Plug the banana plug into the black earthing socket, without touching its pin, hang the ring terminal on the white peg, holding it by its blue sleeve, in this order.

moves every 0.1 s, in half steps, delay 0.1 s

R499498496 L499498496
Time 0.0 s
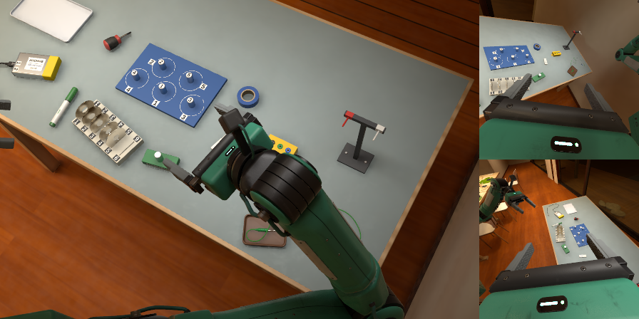C564 R463681346435545561566494575110e532738287 L364718376583552518537472411110e259738314

Re495504510
Re489510523
Re484514533
Re479516539
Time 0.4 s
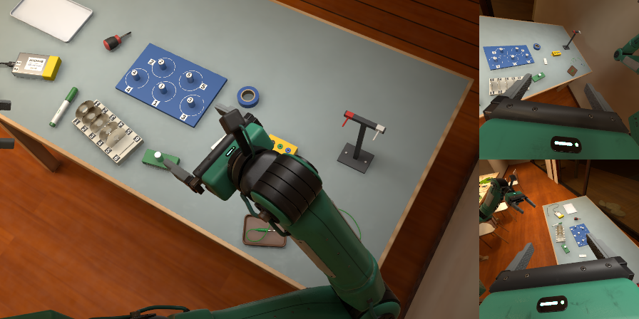C564 R463681346435545561566494575110e530740289 L364718376583552518537472411110e259738314

Re476516542 L497498499
Re476516542
R499508496499500496460
R501524497497498491460
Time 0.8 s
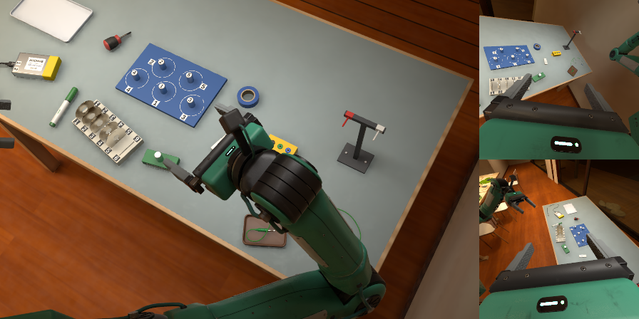C564 R463681346435545561566494575110e526743297 L364718376583552518537472412110e259738314

R501546497492496482460
R504568499489494474460e511506465
R506584500485492469462e511508458
R508592499484492465500
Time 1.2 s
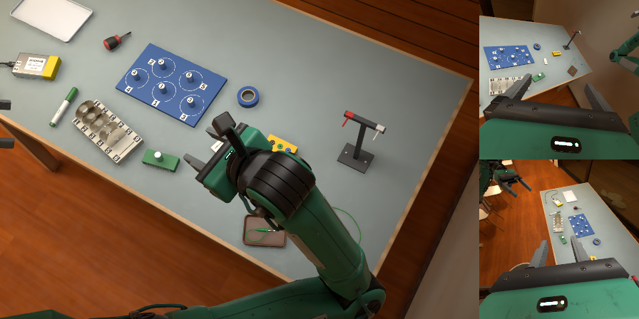C564 R464693346441558556562489578037e526745295 L364718376583552518537472411110e259738314

R506592500484492465500
R506592500483492463500
R508594499483492463500
R510592499483492463500
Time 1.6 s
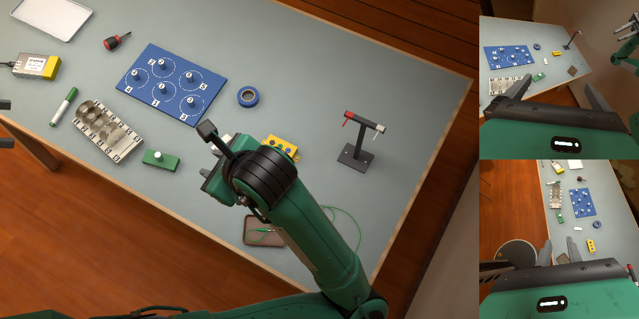C564 R466714347455578544554484583030e527748288 L364718376583552518537472412110e259738314

R510590499484492465500
R510590499486492465500
R510592499485492463500
R510588499483492463500
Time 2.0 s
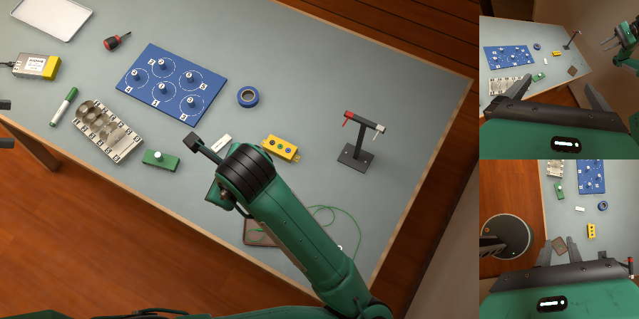C564 R468734347475591531544482588030e528748282 L364718376583552518537472411110e259738314

R512588498484492465500
R513588500484492465500
R513586500486492465500e516458511
R513586500486494465500e510464524
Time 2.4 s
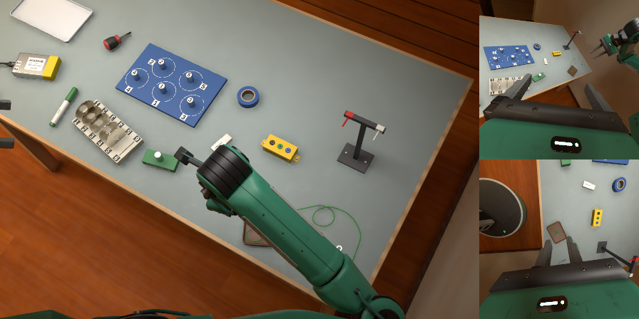C564 R471753347498598518533483593030e532741280 L364718376583552518537472412110e259738314

R511586501484492465500e500482536
R511584501484492465500e484512541
R511584501484492465500e473540539
R510584499484492465500e472542537
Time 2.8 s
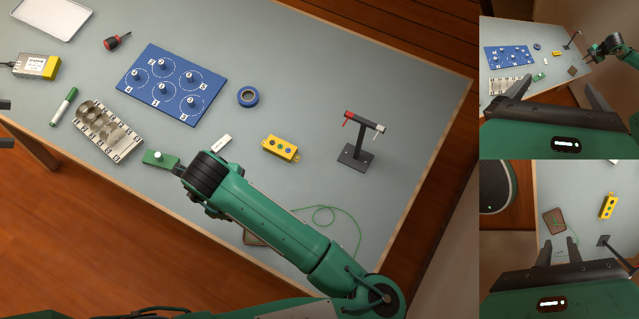C564 R474772348523597507524487596030e532737286 L364718376583552518537472412110e259738314

R512584498486492465500e478518541
R513584500486492465500e481500551
R515584499485492467500e482494554
R518586498485492469500e479500549
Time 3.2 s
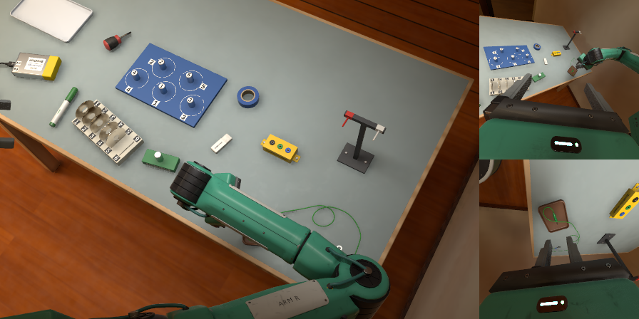C564 R477791348547588498516493599030e528741295 L364718376583552518537472412110e259738314

R520576495487494473500e478506541
R515556495491496480500e483504531
R509532495494496489500e489502518
R503512495e496500508
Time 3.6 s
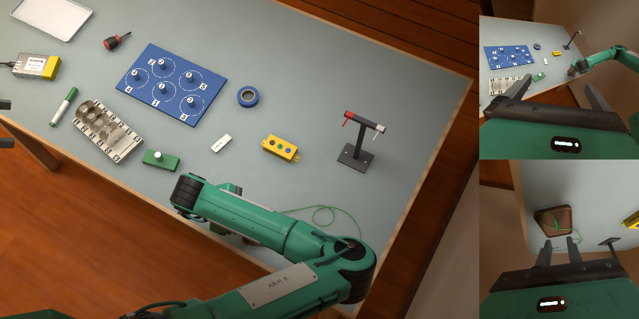C564 R480805348562578493511500599030e524741304 L364718376583552518537472412110e259738314

R501502496
hold
hold
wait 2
R499496496
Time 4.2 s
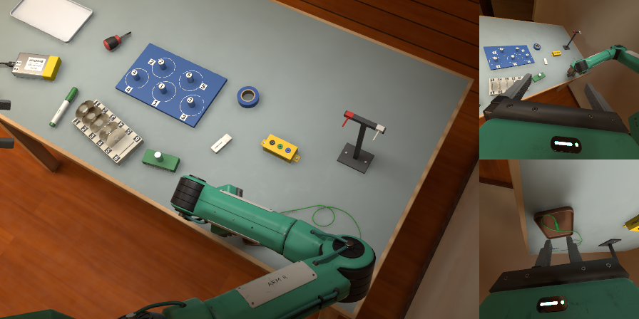C564 R481806348563578493510501599030e524741304 L364718376583552518537472412110e259738314

hold
hold
hold
R501512497502500499489e498496507
R505526496e498492511
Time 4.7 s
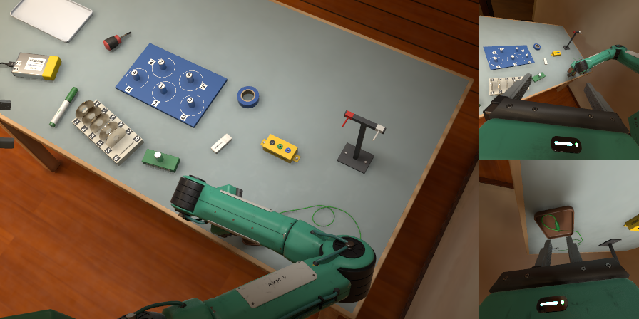C564 R481806348563578493510501599030e524741304 L364718376583552518537472411110e259738314

R509536497500500500500e498492511
R509540497e496494512
R508532497e494500508
R501522497e495506504
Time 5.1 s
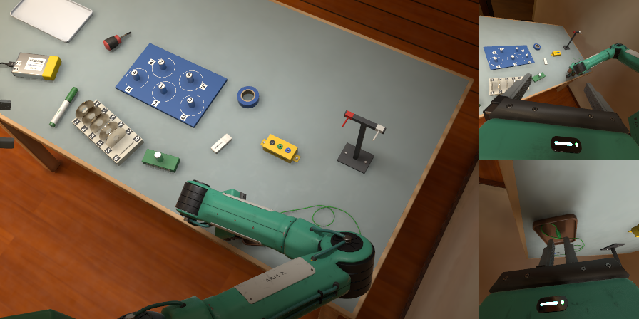C564 R483814347563577493510500599019e524739306 L364718376583552518537472412110e259738314

R499510498
R499502498
hold
hold
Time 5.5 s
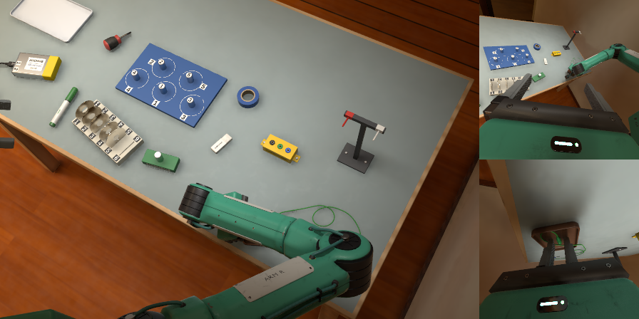C564 R483817347563578493510500599019e523740306 L364718376583552518537472411110e259738314

R499498498500500500480
hold
hold
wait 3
R497482499503502503500
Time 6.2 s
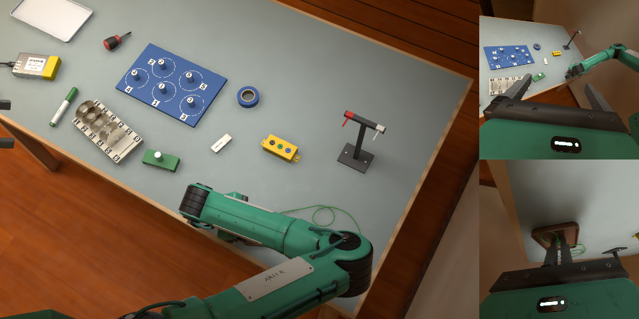C564 R483817347563578493510500599007e523740306 L364718376583552518537472411110e259738314

R496462499507506508500
R497444503513510514500
R498438507517514520500
R501456521518518523500
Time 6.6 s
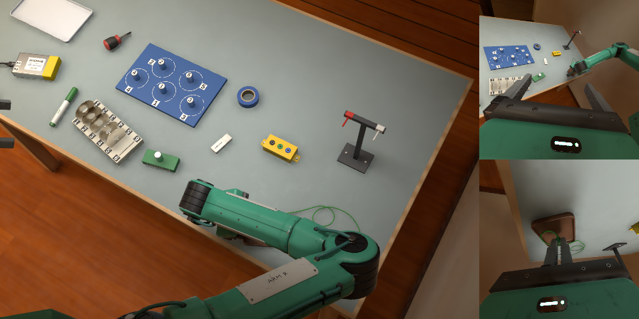C564 R483810348558581495514496599007e526735304 L364718376583552518537472411110e259738314

R501478535521520525500
R503492541521520525500
R502494544521518525500
R504494543522518526500
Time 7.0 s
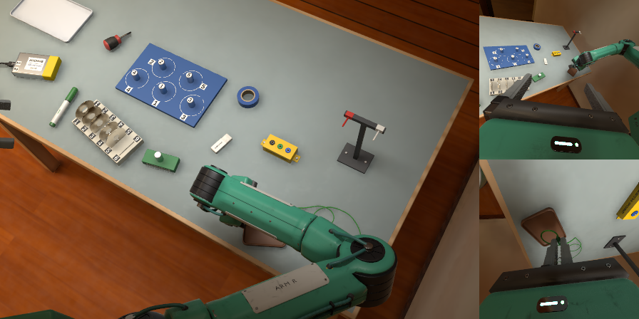C564 R483805355543590501529485595007e531728300 L364718376583552518537472412110e259738314

R504494543523518526500
R503494541523518526500
R501494542522518526500
R504492543521520525500
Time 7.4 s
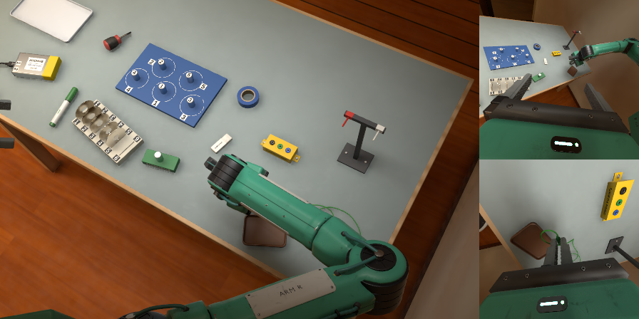C564 R484804364526596511545478586007e534723296 L364718376583552518537472411110e259738314

R505492545521520525500
R505492545523518526500
R504492543523518526500
R504490543521518525500
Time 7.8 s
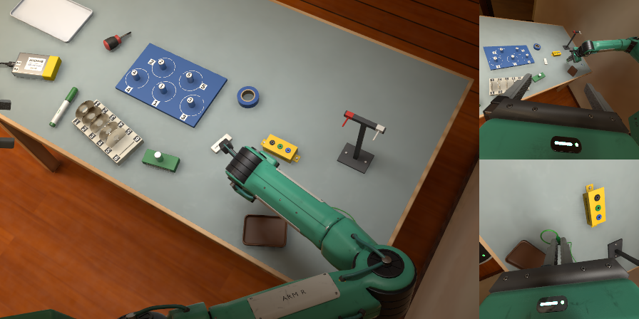C564 R485803374510597524561475575007e536719293 L364718376583552518537472411110e259738314

R504490543521518525500
R505490545523518526500
R505490545523518526500
R506488544522518526500
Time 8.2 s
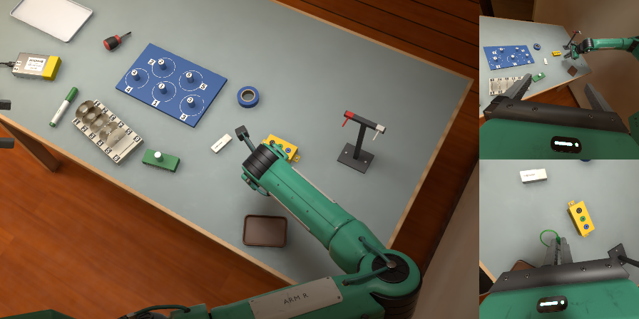C564 R487802384497592539575477561007e537717290 L364718376583552518537472411110e259738314

R505488545522518526500
R506488544523520524500
R504488543523520524500
R506488544521518525500
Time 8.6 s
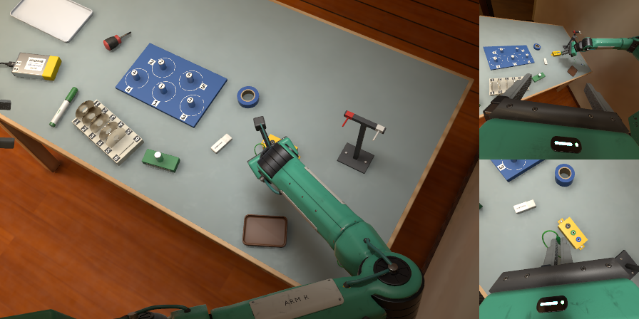C564 R488800394487583554587483547007e537717289 L364718376583552518537472411110e259738314

R506490544521518525500
R506494538521518525500
R505504528520516523500
R501514516517514518500
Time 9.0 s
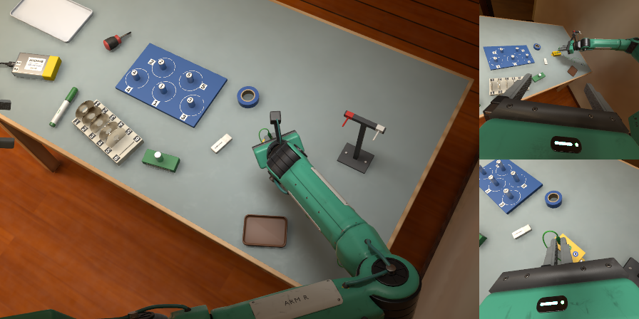C564 R490799403482571568594494532007e537720289 L364718376583552518537472412110e259738314

R499518504510510511500
R499512498506504504500
hold
hold
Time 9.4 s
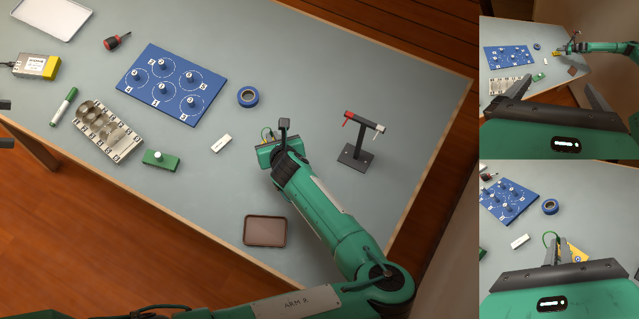C564 R491802406480563575597500525007e536726288 L364718376583552518537472411110e259738314

hold
R497498497
hold
R499502498
R499504498
R499506496
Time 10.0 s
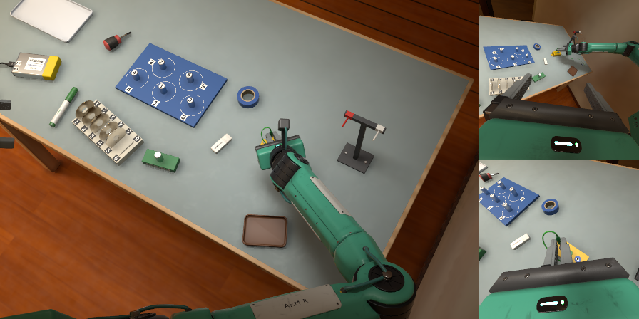C564 R491803406480563575597500525007e536726288 L364718376583552518537472412110e259738314

R499508496503502501500e497504505
R499508496e496508506
R497508499500500500500e495512504
R499512496
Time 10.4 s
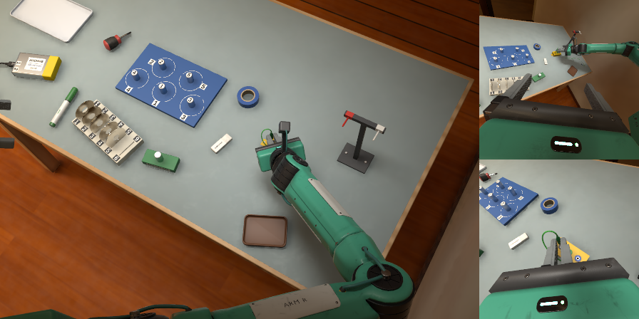C564 R491804406481562576597500525007e535727288 L364718376583552518537472412110e259738314

R499510498
R497512497
R497514499
R497518499
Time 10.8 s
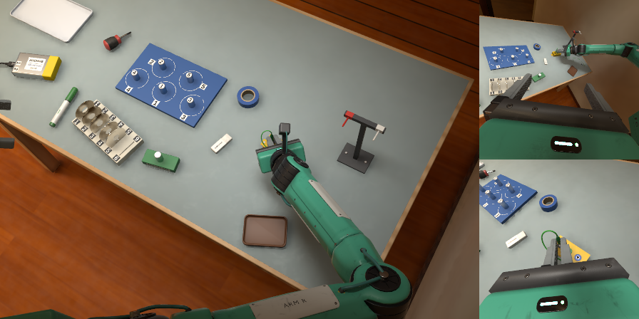C564 R491807406481563576597500525007e535729288 L364718376583552518537472411110e259738314

R497522499
R497524499
R497524499
R497526499
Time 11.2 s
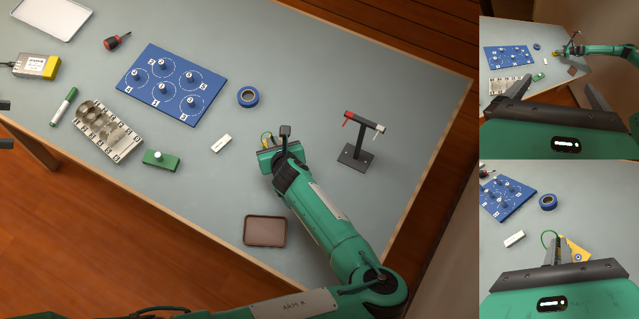C564 R491809406480562576597500525007e534732288 L364718375583552518537472411110e259738314

hold
hold
R496526499
R496528501
hold
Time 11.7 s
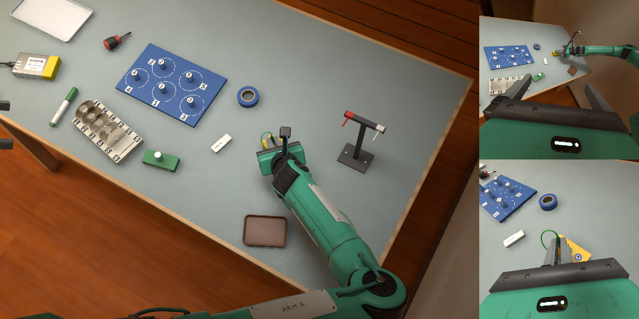C564 R491809406480561577597500525007e534733288 L363718375583552518537472411110e259738314

hold
hold
R496532501
R496536501
hold
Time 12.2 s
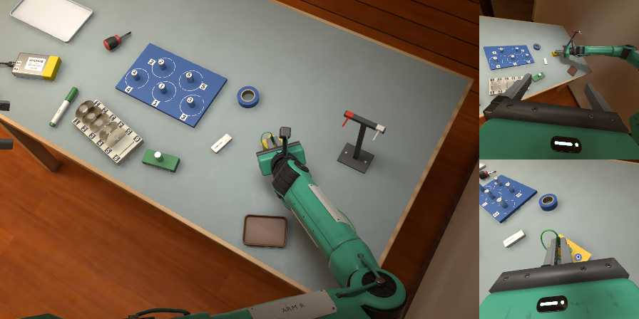C564 R491809406480560577597500525007e533733288 L363718375583552518537472411110e259738314

hold
hold
R497534499
R501534496e494514502
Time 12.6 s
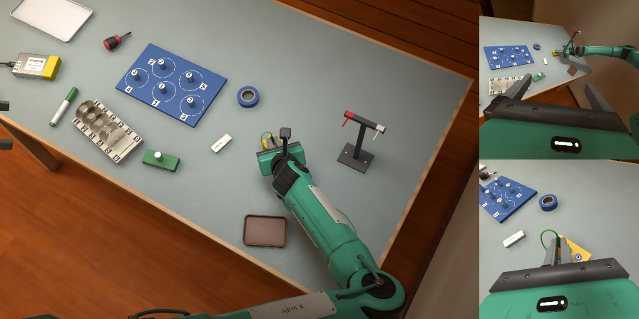C564 R491809406480560578597500525007e533734288 L363717375583552518537472411110e259738314

R500534494e494516502
R499530496e494512506
Re495504510
hold
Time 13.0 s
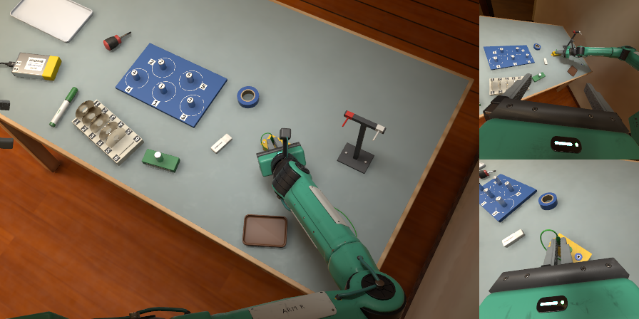C564 R491811406480560577597500525007e533735287 L363718376583552518537472411110e259738315

hold
R499516496
R498510494 L500500500
R496502495
R497496497
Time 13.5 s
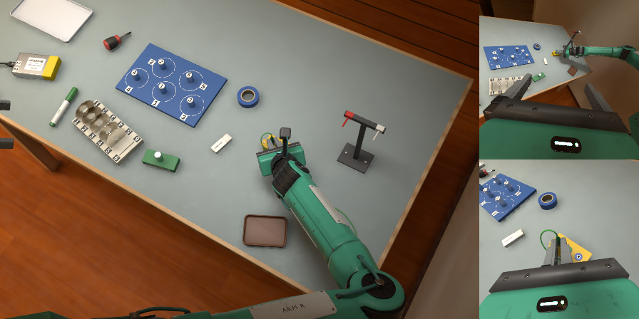C564 R491811406480561577597500525007e533734287 L364718376583552518537472411110e259738314

R497494497
hold
hold
R497494497500500500517
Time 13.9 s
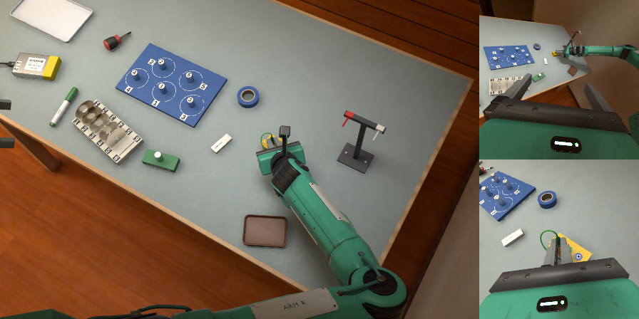C564 R491811406481563575597500525007e533733287 L364718376583552518537472411110e259738314

hold
hold
R499498496
R501494491
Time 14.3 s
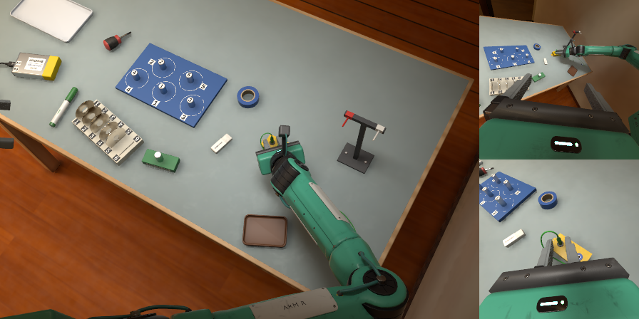C564 R491810406481563575597500525024e534733287 L364718376583552518537472411110e259738314

R503486484
R504478475
R507470466 L499498496
R507468464
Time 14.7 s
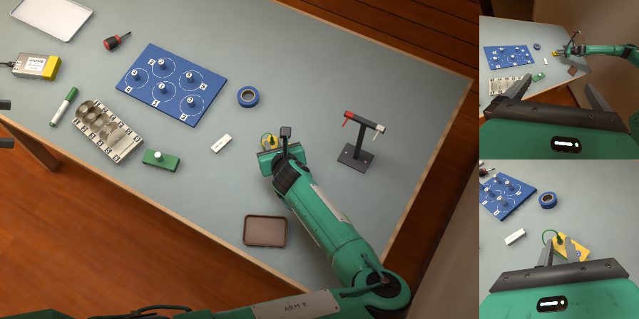C564 R491808403481563575597500525024e535730285 L364718376583552518537472411110e259738314

R505474471
R502482480e506488487
hold
hold
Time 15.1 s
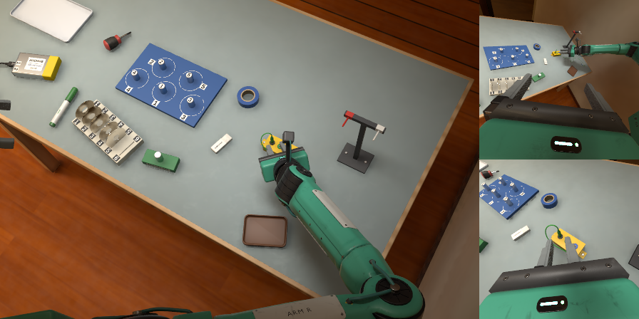C564 R493802398481563575597500525024e538724281 L364718376583552518537472411110e259738314

hold
R499498496e497510499
Re496524489
Re494536481
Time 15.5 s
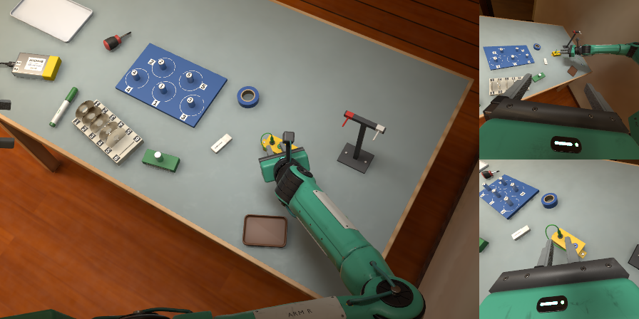C564 R493802398481563575597500525024e538724281 L364718376583552518537472412110e259738314

R497498497e490548476
Re485554475
Re482560472
Re478566472
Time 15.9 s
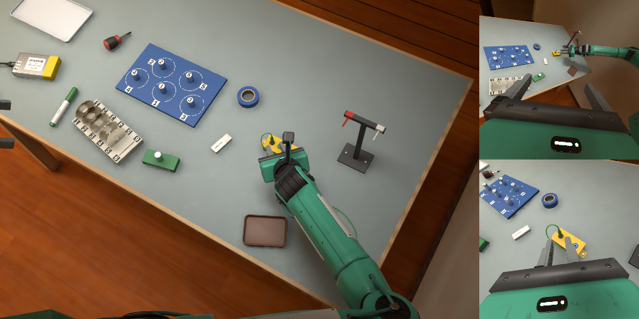C564 R493803397480563575597500525024e536733276 L364718376583552518537472411110e259738314

Re471574470
R499496498e463582470
Re454588471
Re446590476
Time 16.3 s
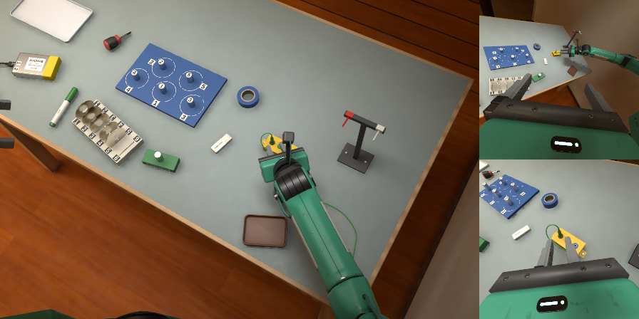C564 R493802397480563575597501525024e530747269 L364718376583552518537472411110e259738314

R497496499502500499500e436592479
Re427592484
R500498500e419592491
Re409588499
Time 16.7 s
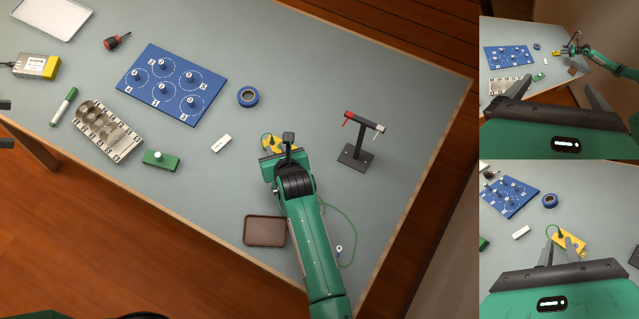C564 R493802397480563575597500525024e518766264 L364718376583552518537472411110e259738314

R499498498e405582507
R499496498e399576515
Re396568523
Re420544521
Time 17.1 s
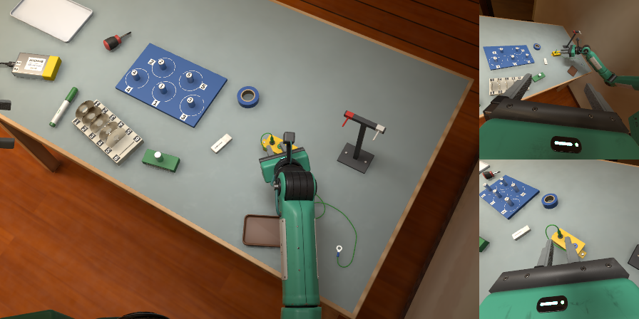C564 R493802397480563575597501525024e498783265 L364718376583552518537472412110e259738314

hold
hold
hold
R509498482497504499500
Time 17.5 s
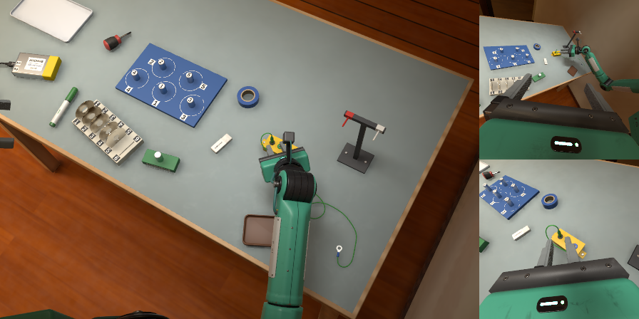C564 R493802397480563575597501525024e488789267 L364718376583552518537472411110e259738314

R517498463497506499500
R526496440496510499500
R536496425494512500500e500500443
R543496414492514501500e497498435
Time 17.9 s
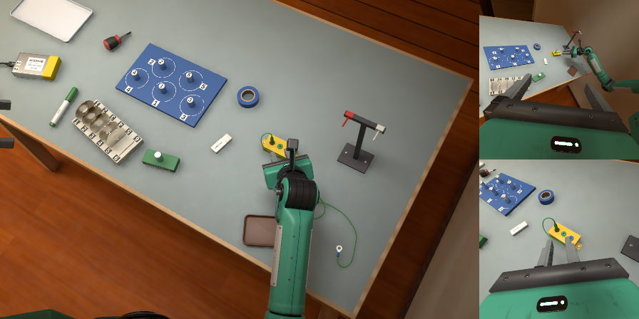C564 R496802390484564575598501521024e489789261 L364718376583552518537472412110e259738314

R545498409489516499500e498494431
R546498406489516499500e499490429
R548498406491516499500e497488427
R548496404491516499500e493486429
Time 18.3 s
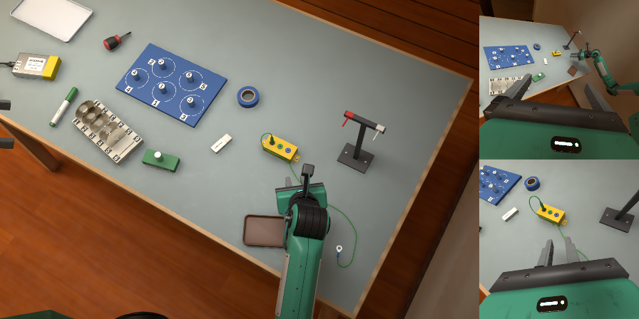C564 R506802372492570571600502510024e488788246 L364718376583552518537472411110e259738314

R546496404489516499500
R546498406489516499500
R546498406490516501500
R546498406492516501500
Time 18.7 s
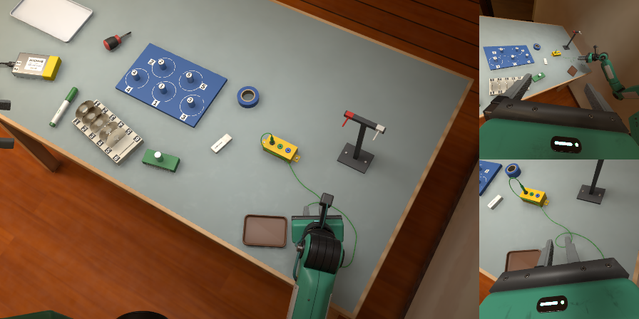C564 R516801351501574567600501498024e486784230 L364718376583552518537472411110e259738314

R546500406491516499500
R541516423489518499500
R536532444487520500500
R523540473489516499500
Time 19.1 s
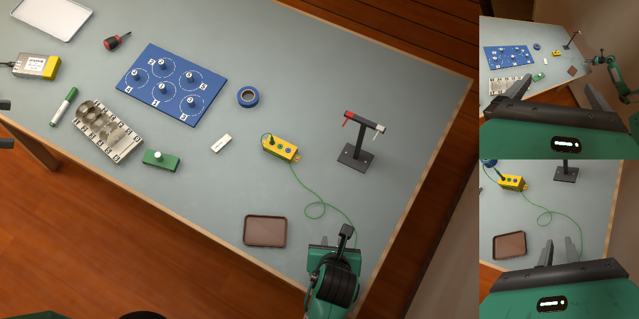C564 R525802332508579561599501485024e483780217 L364718376583552518537472411110e259738314

R510534499493510498500
R501520504
R500506500e492510509
R499498496500502500500e496506506
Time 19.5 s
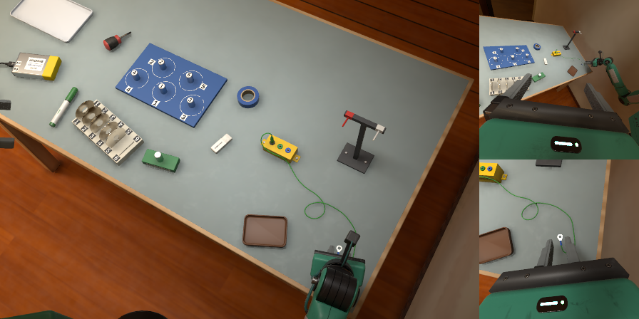C564 R528809330514582556597499477024e481781218 L364718376583552518537472412110e259738314

Re499502504
hold
R500500500500500500492
R501510504
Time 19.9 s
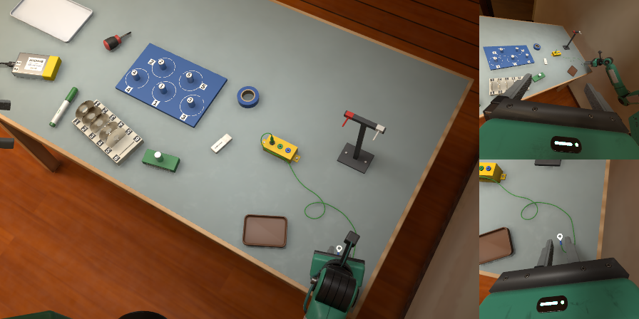C564 R528809330514582555597499476024e480782218 L364718376583552518537472411110e259738314

R503522508
R503532508
R503532508
R501528504
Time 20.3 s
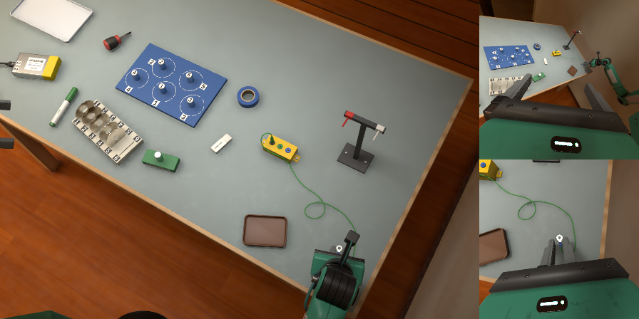C564 R529814331514582555597499476016e479783220 L364718376583552518537472412110e259738314

R500520500
hold
hold
R499498498498500501500
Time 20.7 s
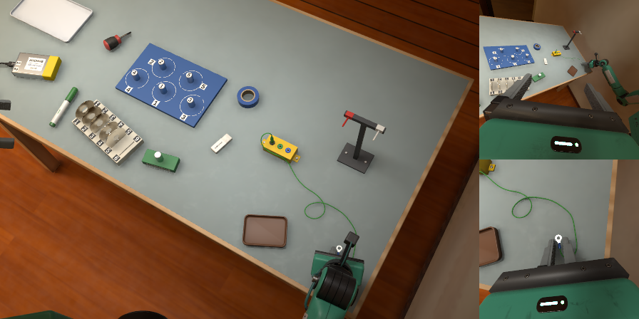C564 R529819332514582555597499476016e478783220 L364718376583552518537472411110e259738314

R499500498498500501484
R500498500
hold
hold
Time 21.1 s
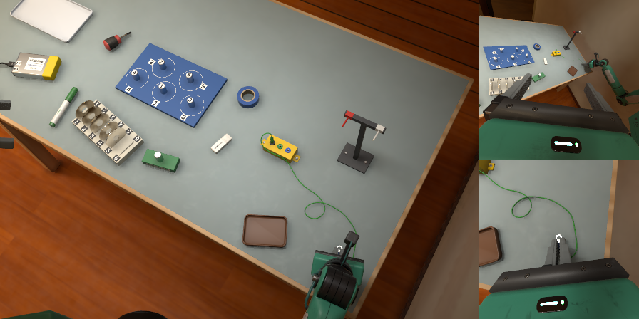C564 R529819332514583554597500476004e479783221 L364718376583552518537472411110e259738314

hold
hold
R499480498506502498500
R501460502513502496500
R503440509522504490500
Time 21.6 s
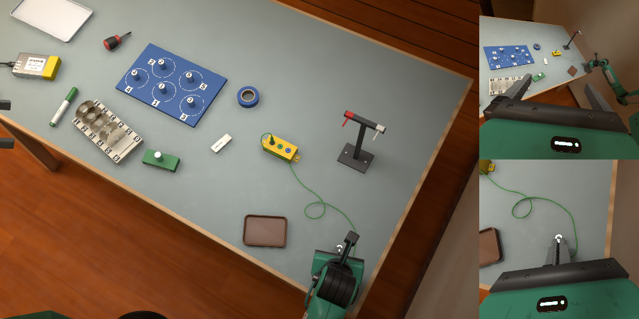C564 R529818332514582556597499476003e479783220 L364718376583552518537472412110e259738314

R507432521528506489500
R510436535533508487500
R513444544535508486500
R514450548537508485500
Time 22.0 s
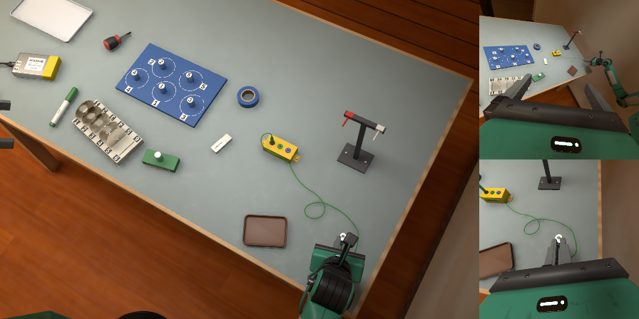C564 R531805337523569569596497472004e474785220 L364718376583552518537472411110e259738314

R515450550537508485500
R514452548537508485500
R513450546537508485500
R513450544537508485500
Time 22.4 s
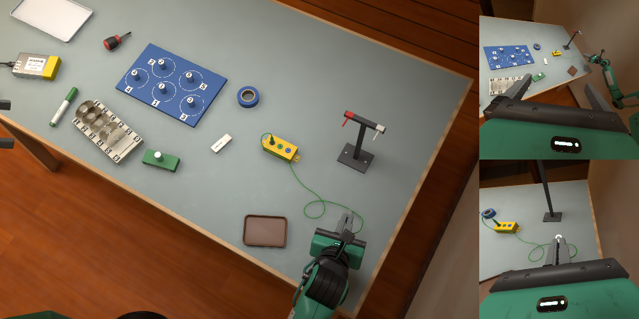C564 R534795348533545583594495465003e467790227 L364718376583552518537472411110e259738314

R513448544535506484500
R513450544535506486500
R513450544537508485500
R513450544537508485500
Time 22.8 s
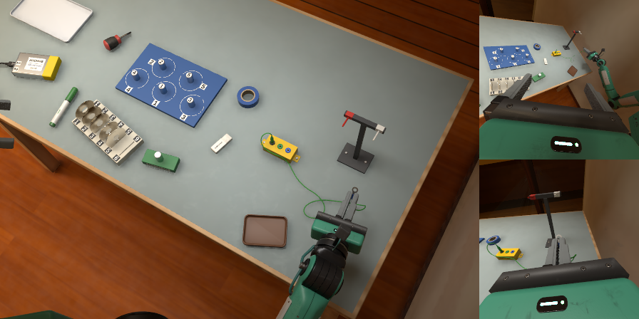C564 R537786357540522589592494460003e464794234 L364718376583552518537472411110e259738314

R512450542537508485500
R514454542535508486500
R517460543535508486500
R521472544533506487500
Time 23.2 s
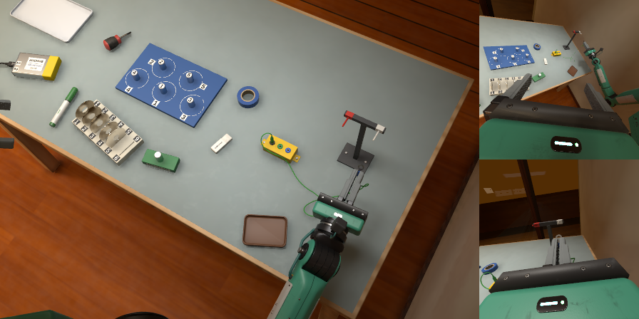C564 R540775368547490588588496453003e466795242 L364718376583552518537472411110e259738314

R524484538530506488500
R520490529523504492500
R515492520517504494500
R507494508
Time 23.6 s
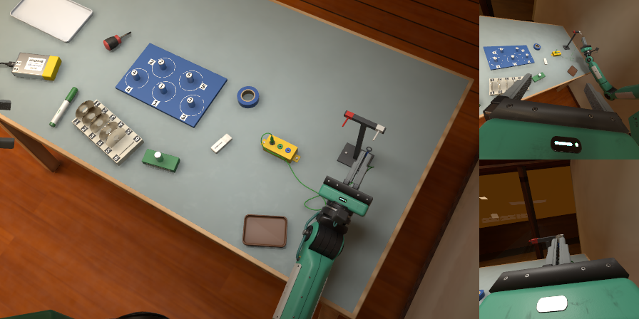C564 R545771376548468581586499449003e478793248 L364718376583552518537472412110e259738314

hold
hold
hold
R501498504501500497500
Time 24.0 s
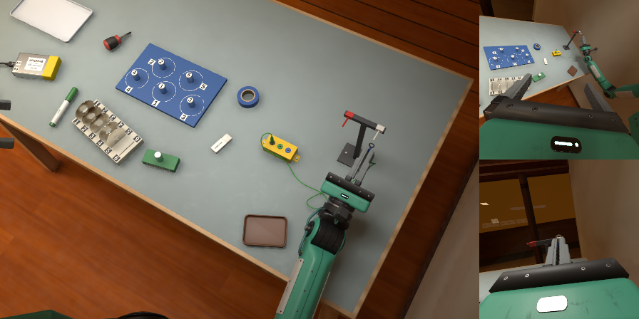C564 R546771378549464580585500448003e479792250 L364718376583552518537472411110e259738314

R501498508
R503500509
R503500508
R503498508
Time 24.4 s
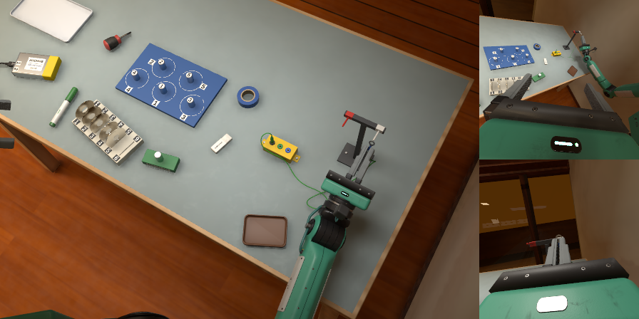C564 R546771379548463580585499448003e481792252 L364718376583552518537472412110e259738314

R505500509
R506502511
R506500511
R506500513
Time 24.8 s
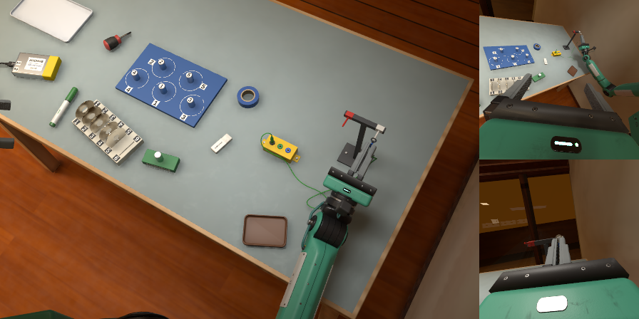C564 R548771382548463580585499448003e482792254 L364718376583552518537472411110e259738314

R508502512
R508502512
R508502512
R504500507
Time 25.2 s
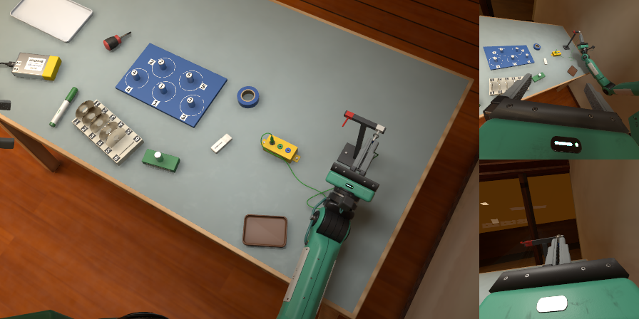C564 R549772385548463580585499448003e484791257 L364718376583552518537472411110e259738314

R501498502
hold
hold
R499498496500500500532
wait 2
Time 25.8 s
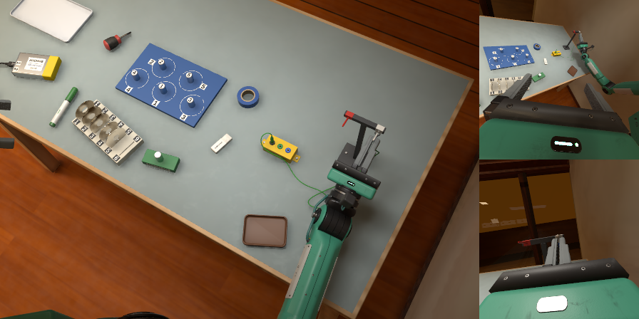C564 R550773386548464580585499448003e485791258 L364718376583552518537472411110e259738314

R497496499
hold
hold
hold
hold
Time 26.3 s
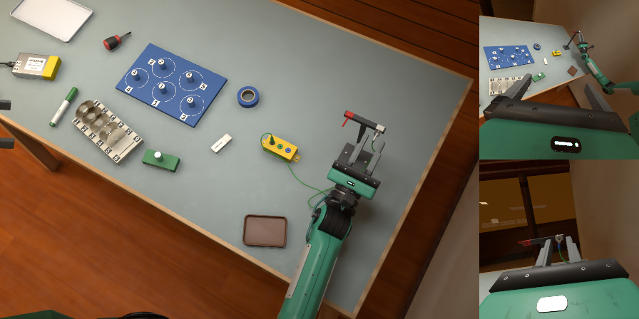C564 R550773386548464580585499448035e485791258 L364718376583552518537472411110e259738314

R498498494
R491498486
R484496472
R471496453e471510459
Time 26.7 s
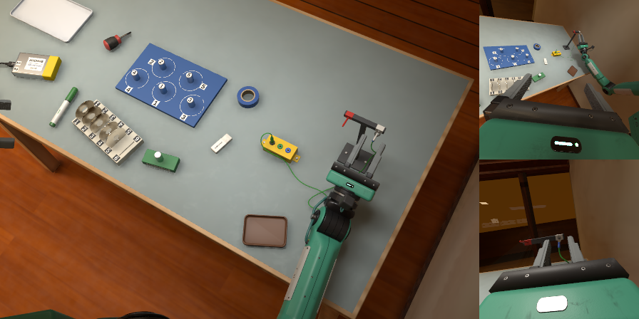C564 R549773384548464580585499448035e484791257 L364718376583552518537472412110e259738314

R464498436500500500535e462510443
R455498424e457506430
R452496421e458500426
R458496432e466498436
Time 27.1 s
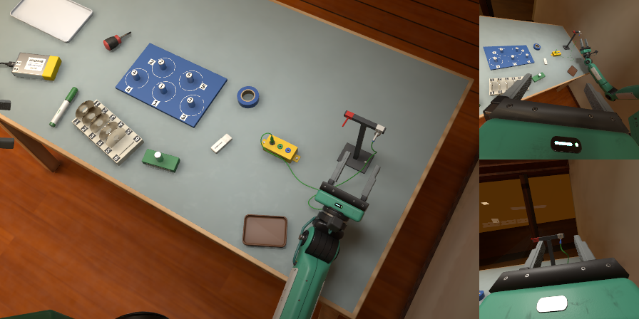C564 R541773371549464580585499448070e477793245 L364718376583552518537472411110e259738314

R471496451e476496455
R485498473e489498479
Re498500494
hold
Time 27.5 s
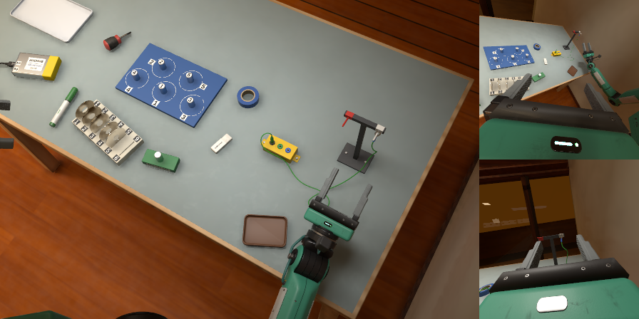C564 R536772362549464580585499448070e471792235 L364718376583552518537472411110e259738314

hold
hold
hold
hold
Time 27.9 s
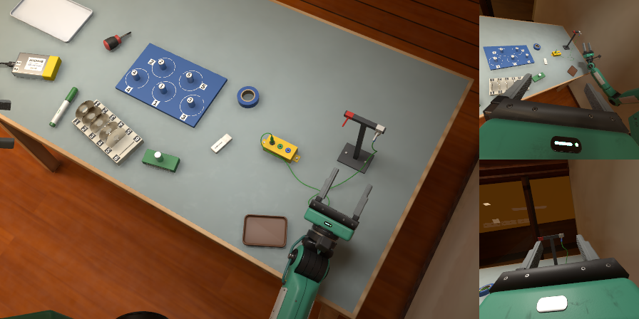C564 R536772362548464580585499448070e471792234 L364718376583552518537472411110e259738315

hold
hold
hold
hold
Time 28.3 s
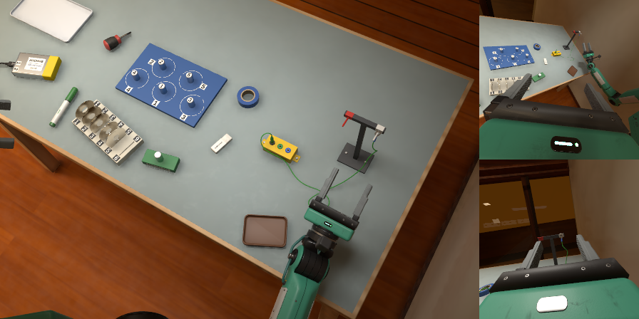C564 R536772362548464580585499448070e471792234 L364718376583552518537472411110e259738315

hold
hold
hold
hold
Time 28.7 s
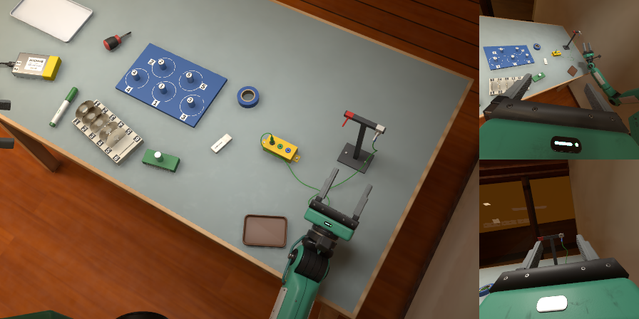C564 R536772362548464580585499448070e471792234 L364718376583552518537472411110e259738314

hold
hold
hold
hold
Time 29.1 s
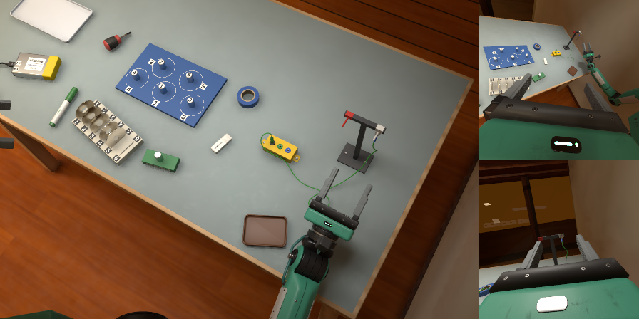C564 R536772362548464580585499448070e471792234 L364718376583552518537472411110e259738314

hold
hold
hold
hold
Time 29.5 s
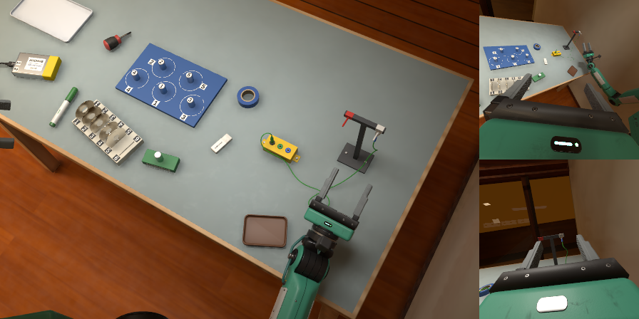C564 R536772362548464580585499448070e471792234 L364718376583552518537472411110e259738314

hold
hold
hold
hold
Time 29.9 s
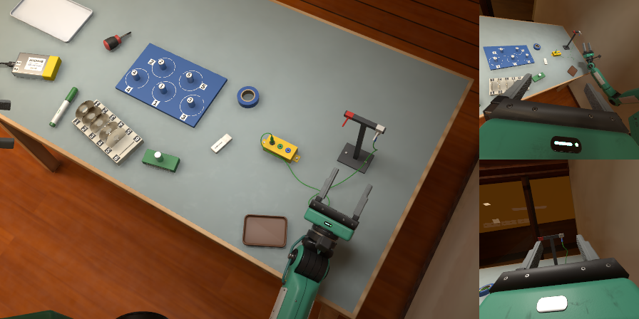C564 R536772362548464580585499448070e471792234 L364718376583552518537472411110e259738314

hold
hold
hold
hold
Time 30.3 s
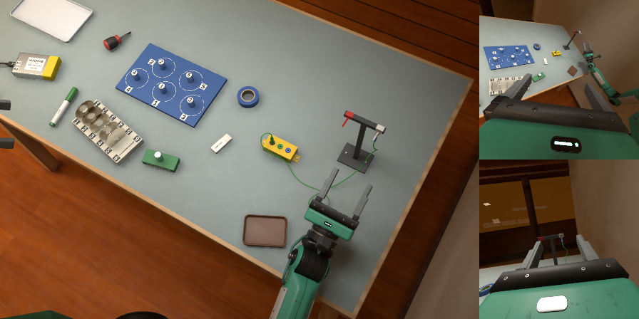C564 R536772362548464580585499448070e471792234 L364718376583552518537472411110e259738315

hold
hold
hold
hold
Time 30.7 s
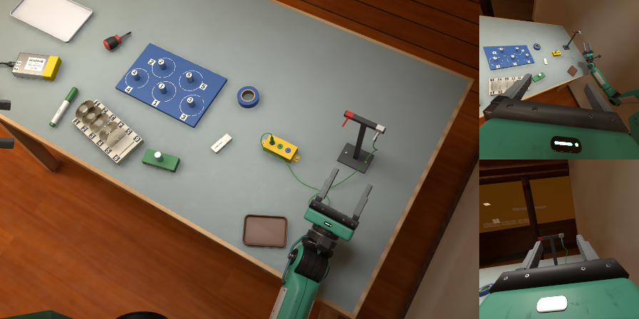C564 R536772362548464580585499448070e471792234 L364718376583552518537472411110e259738315

done
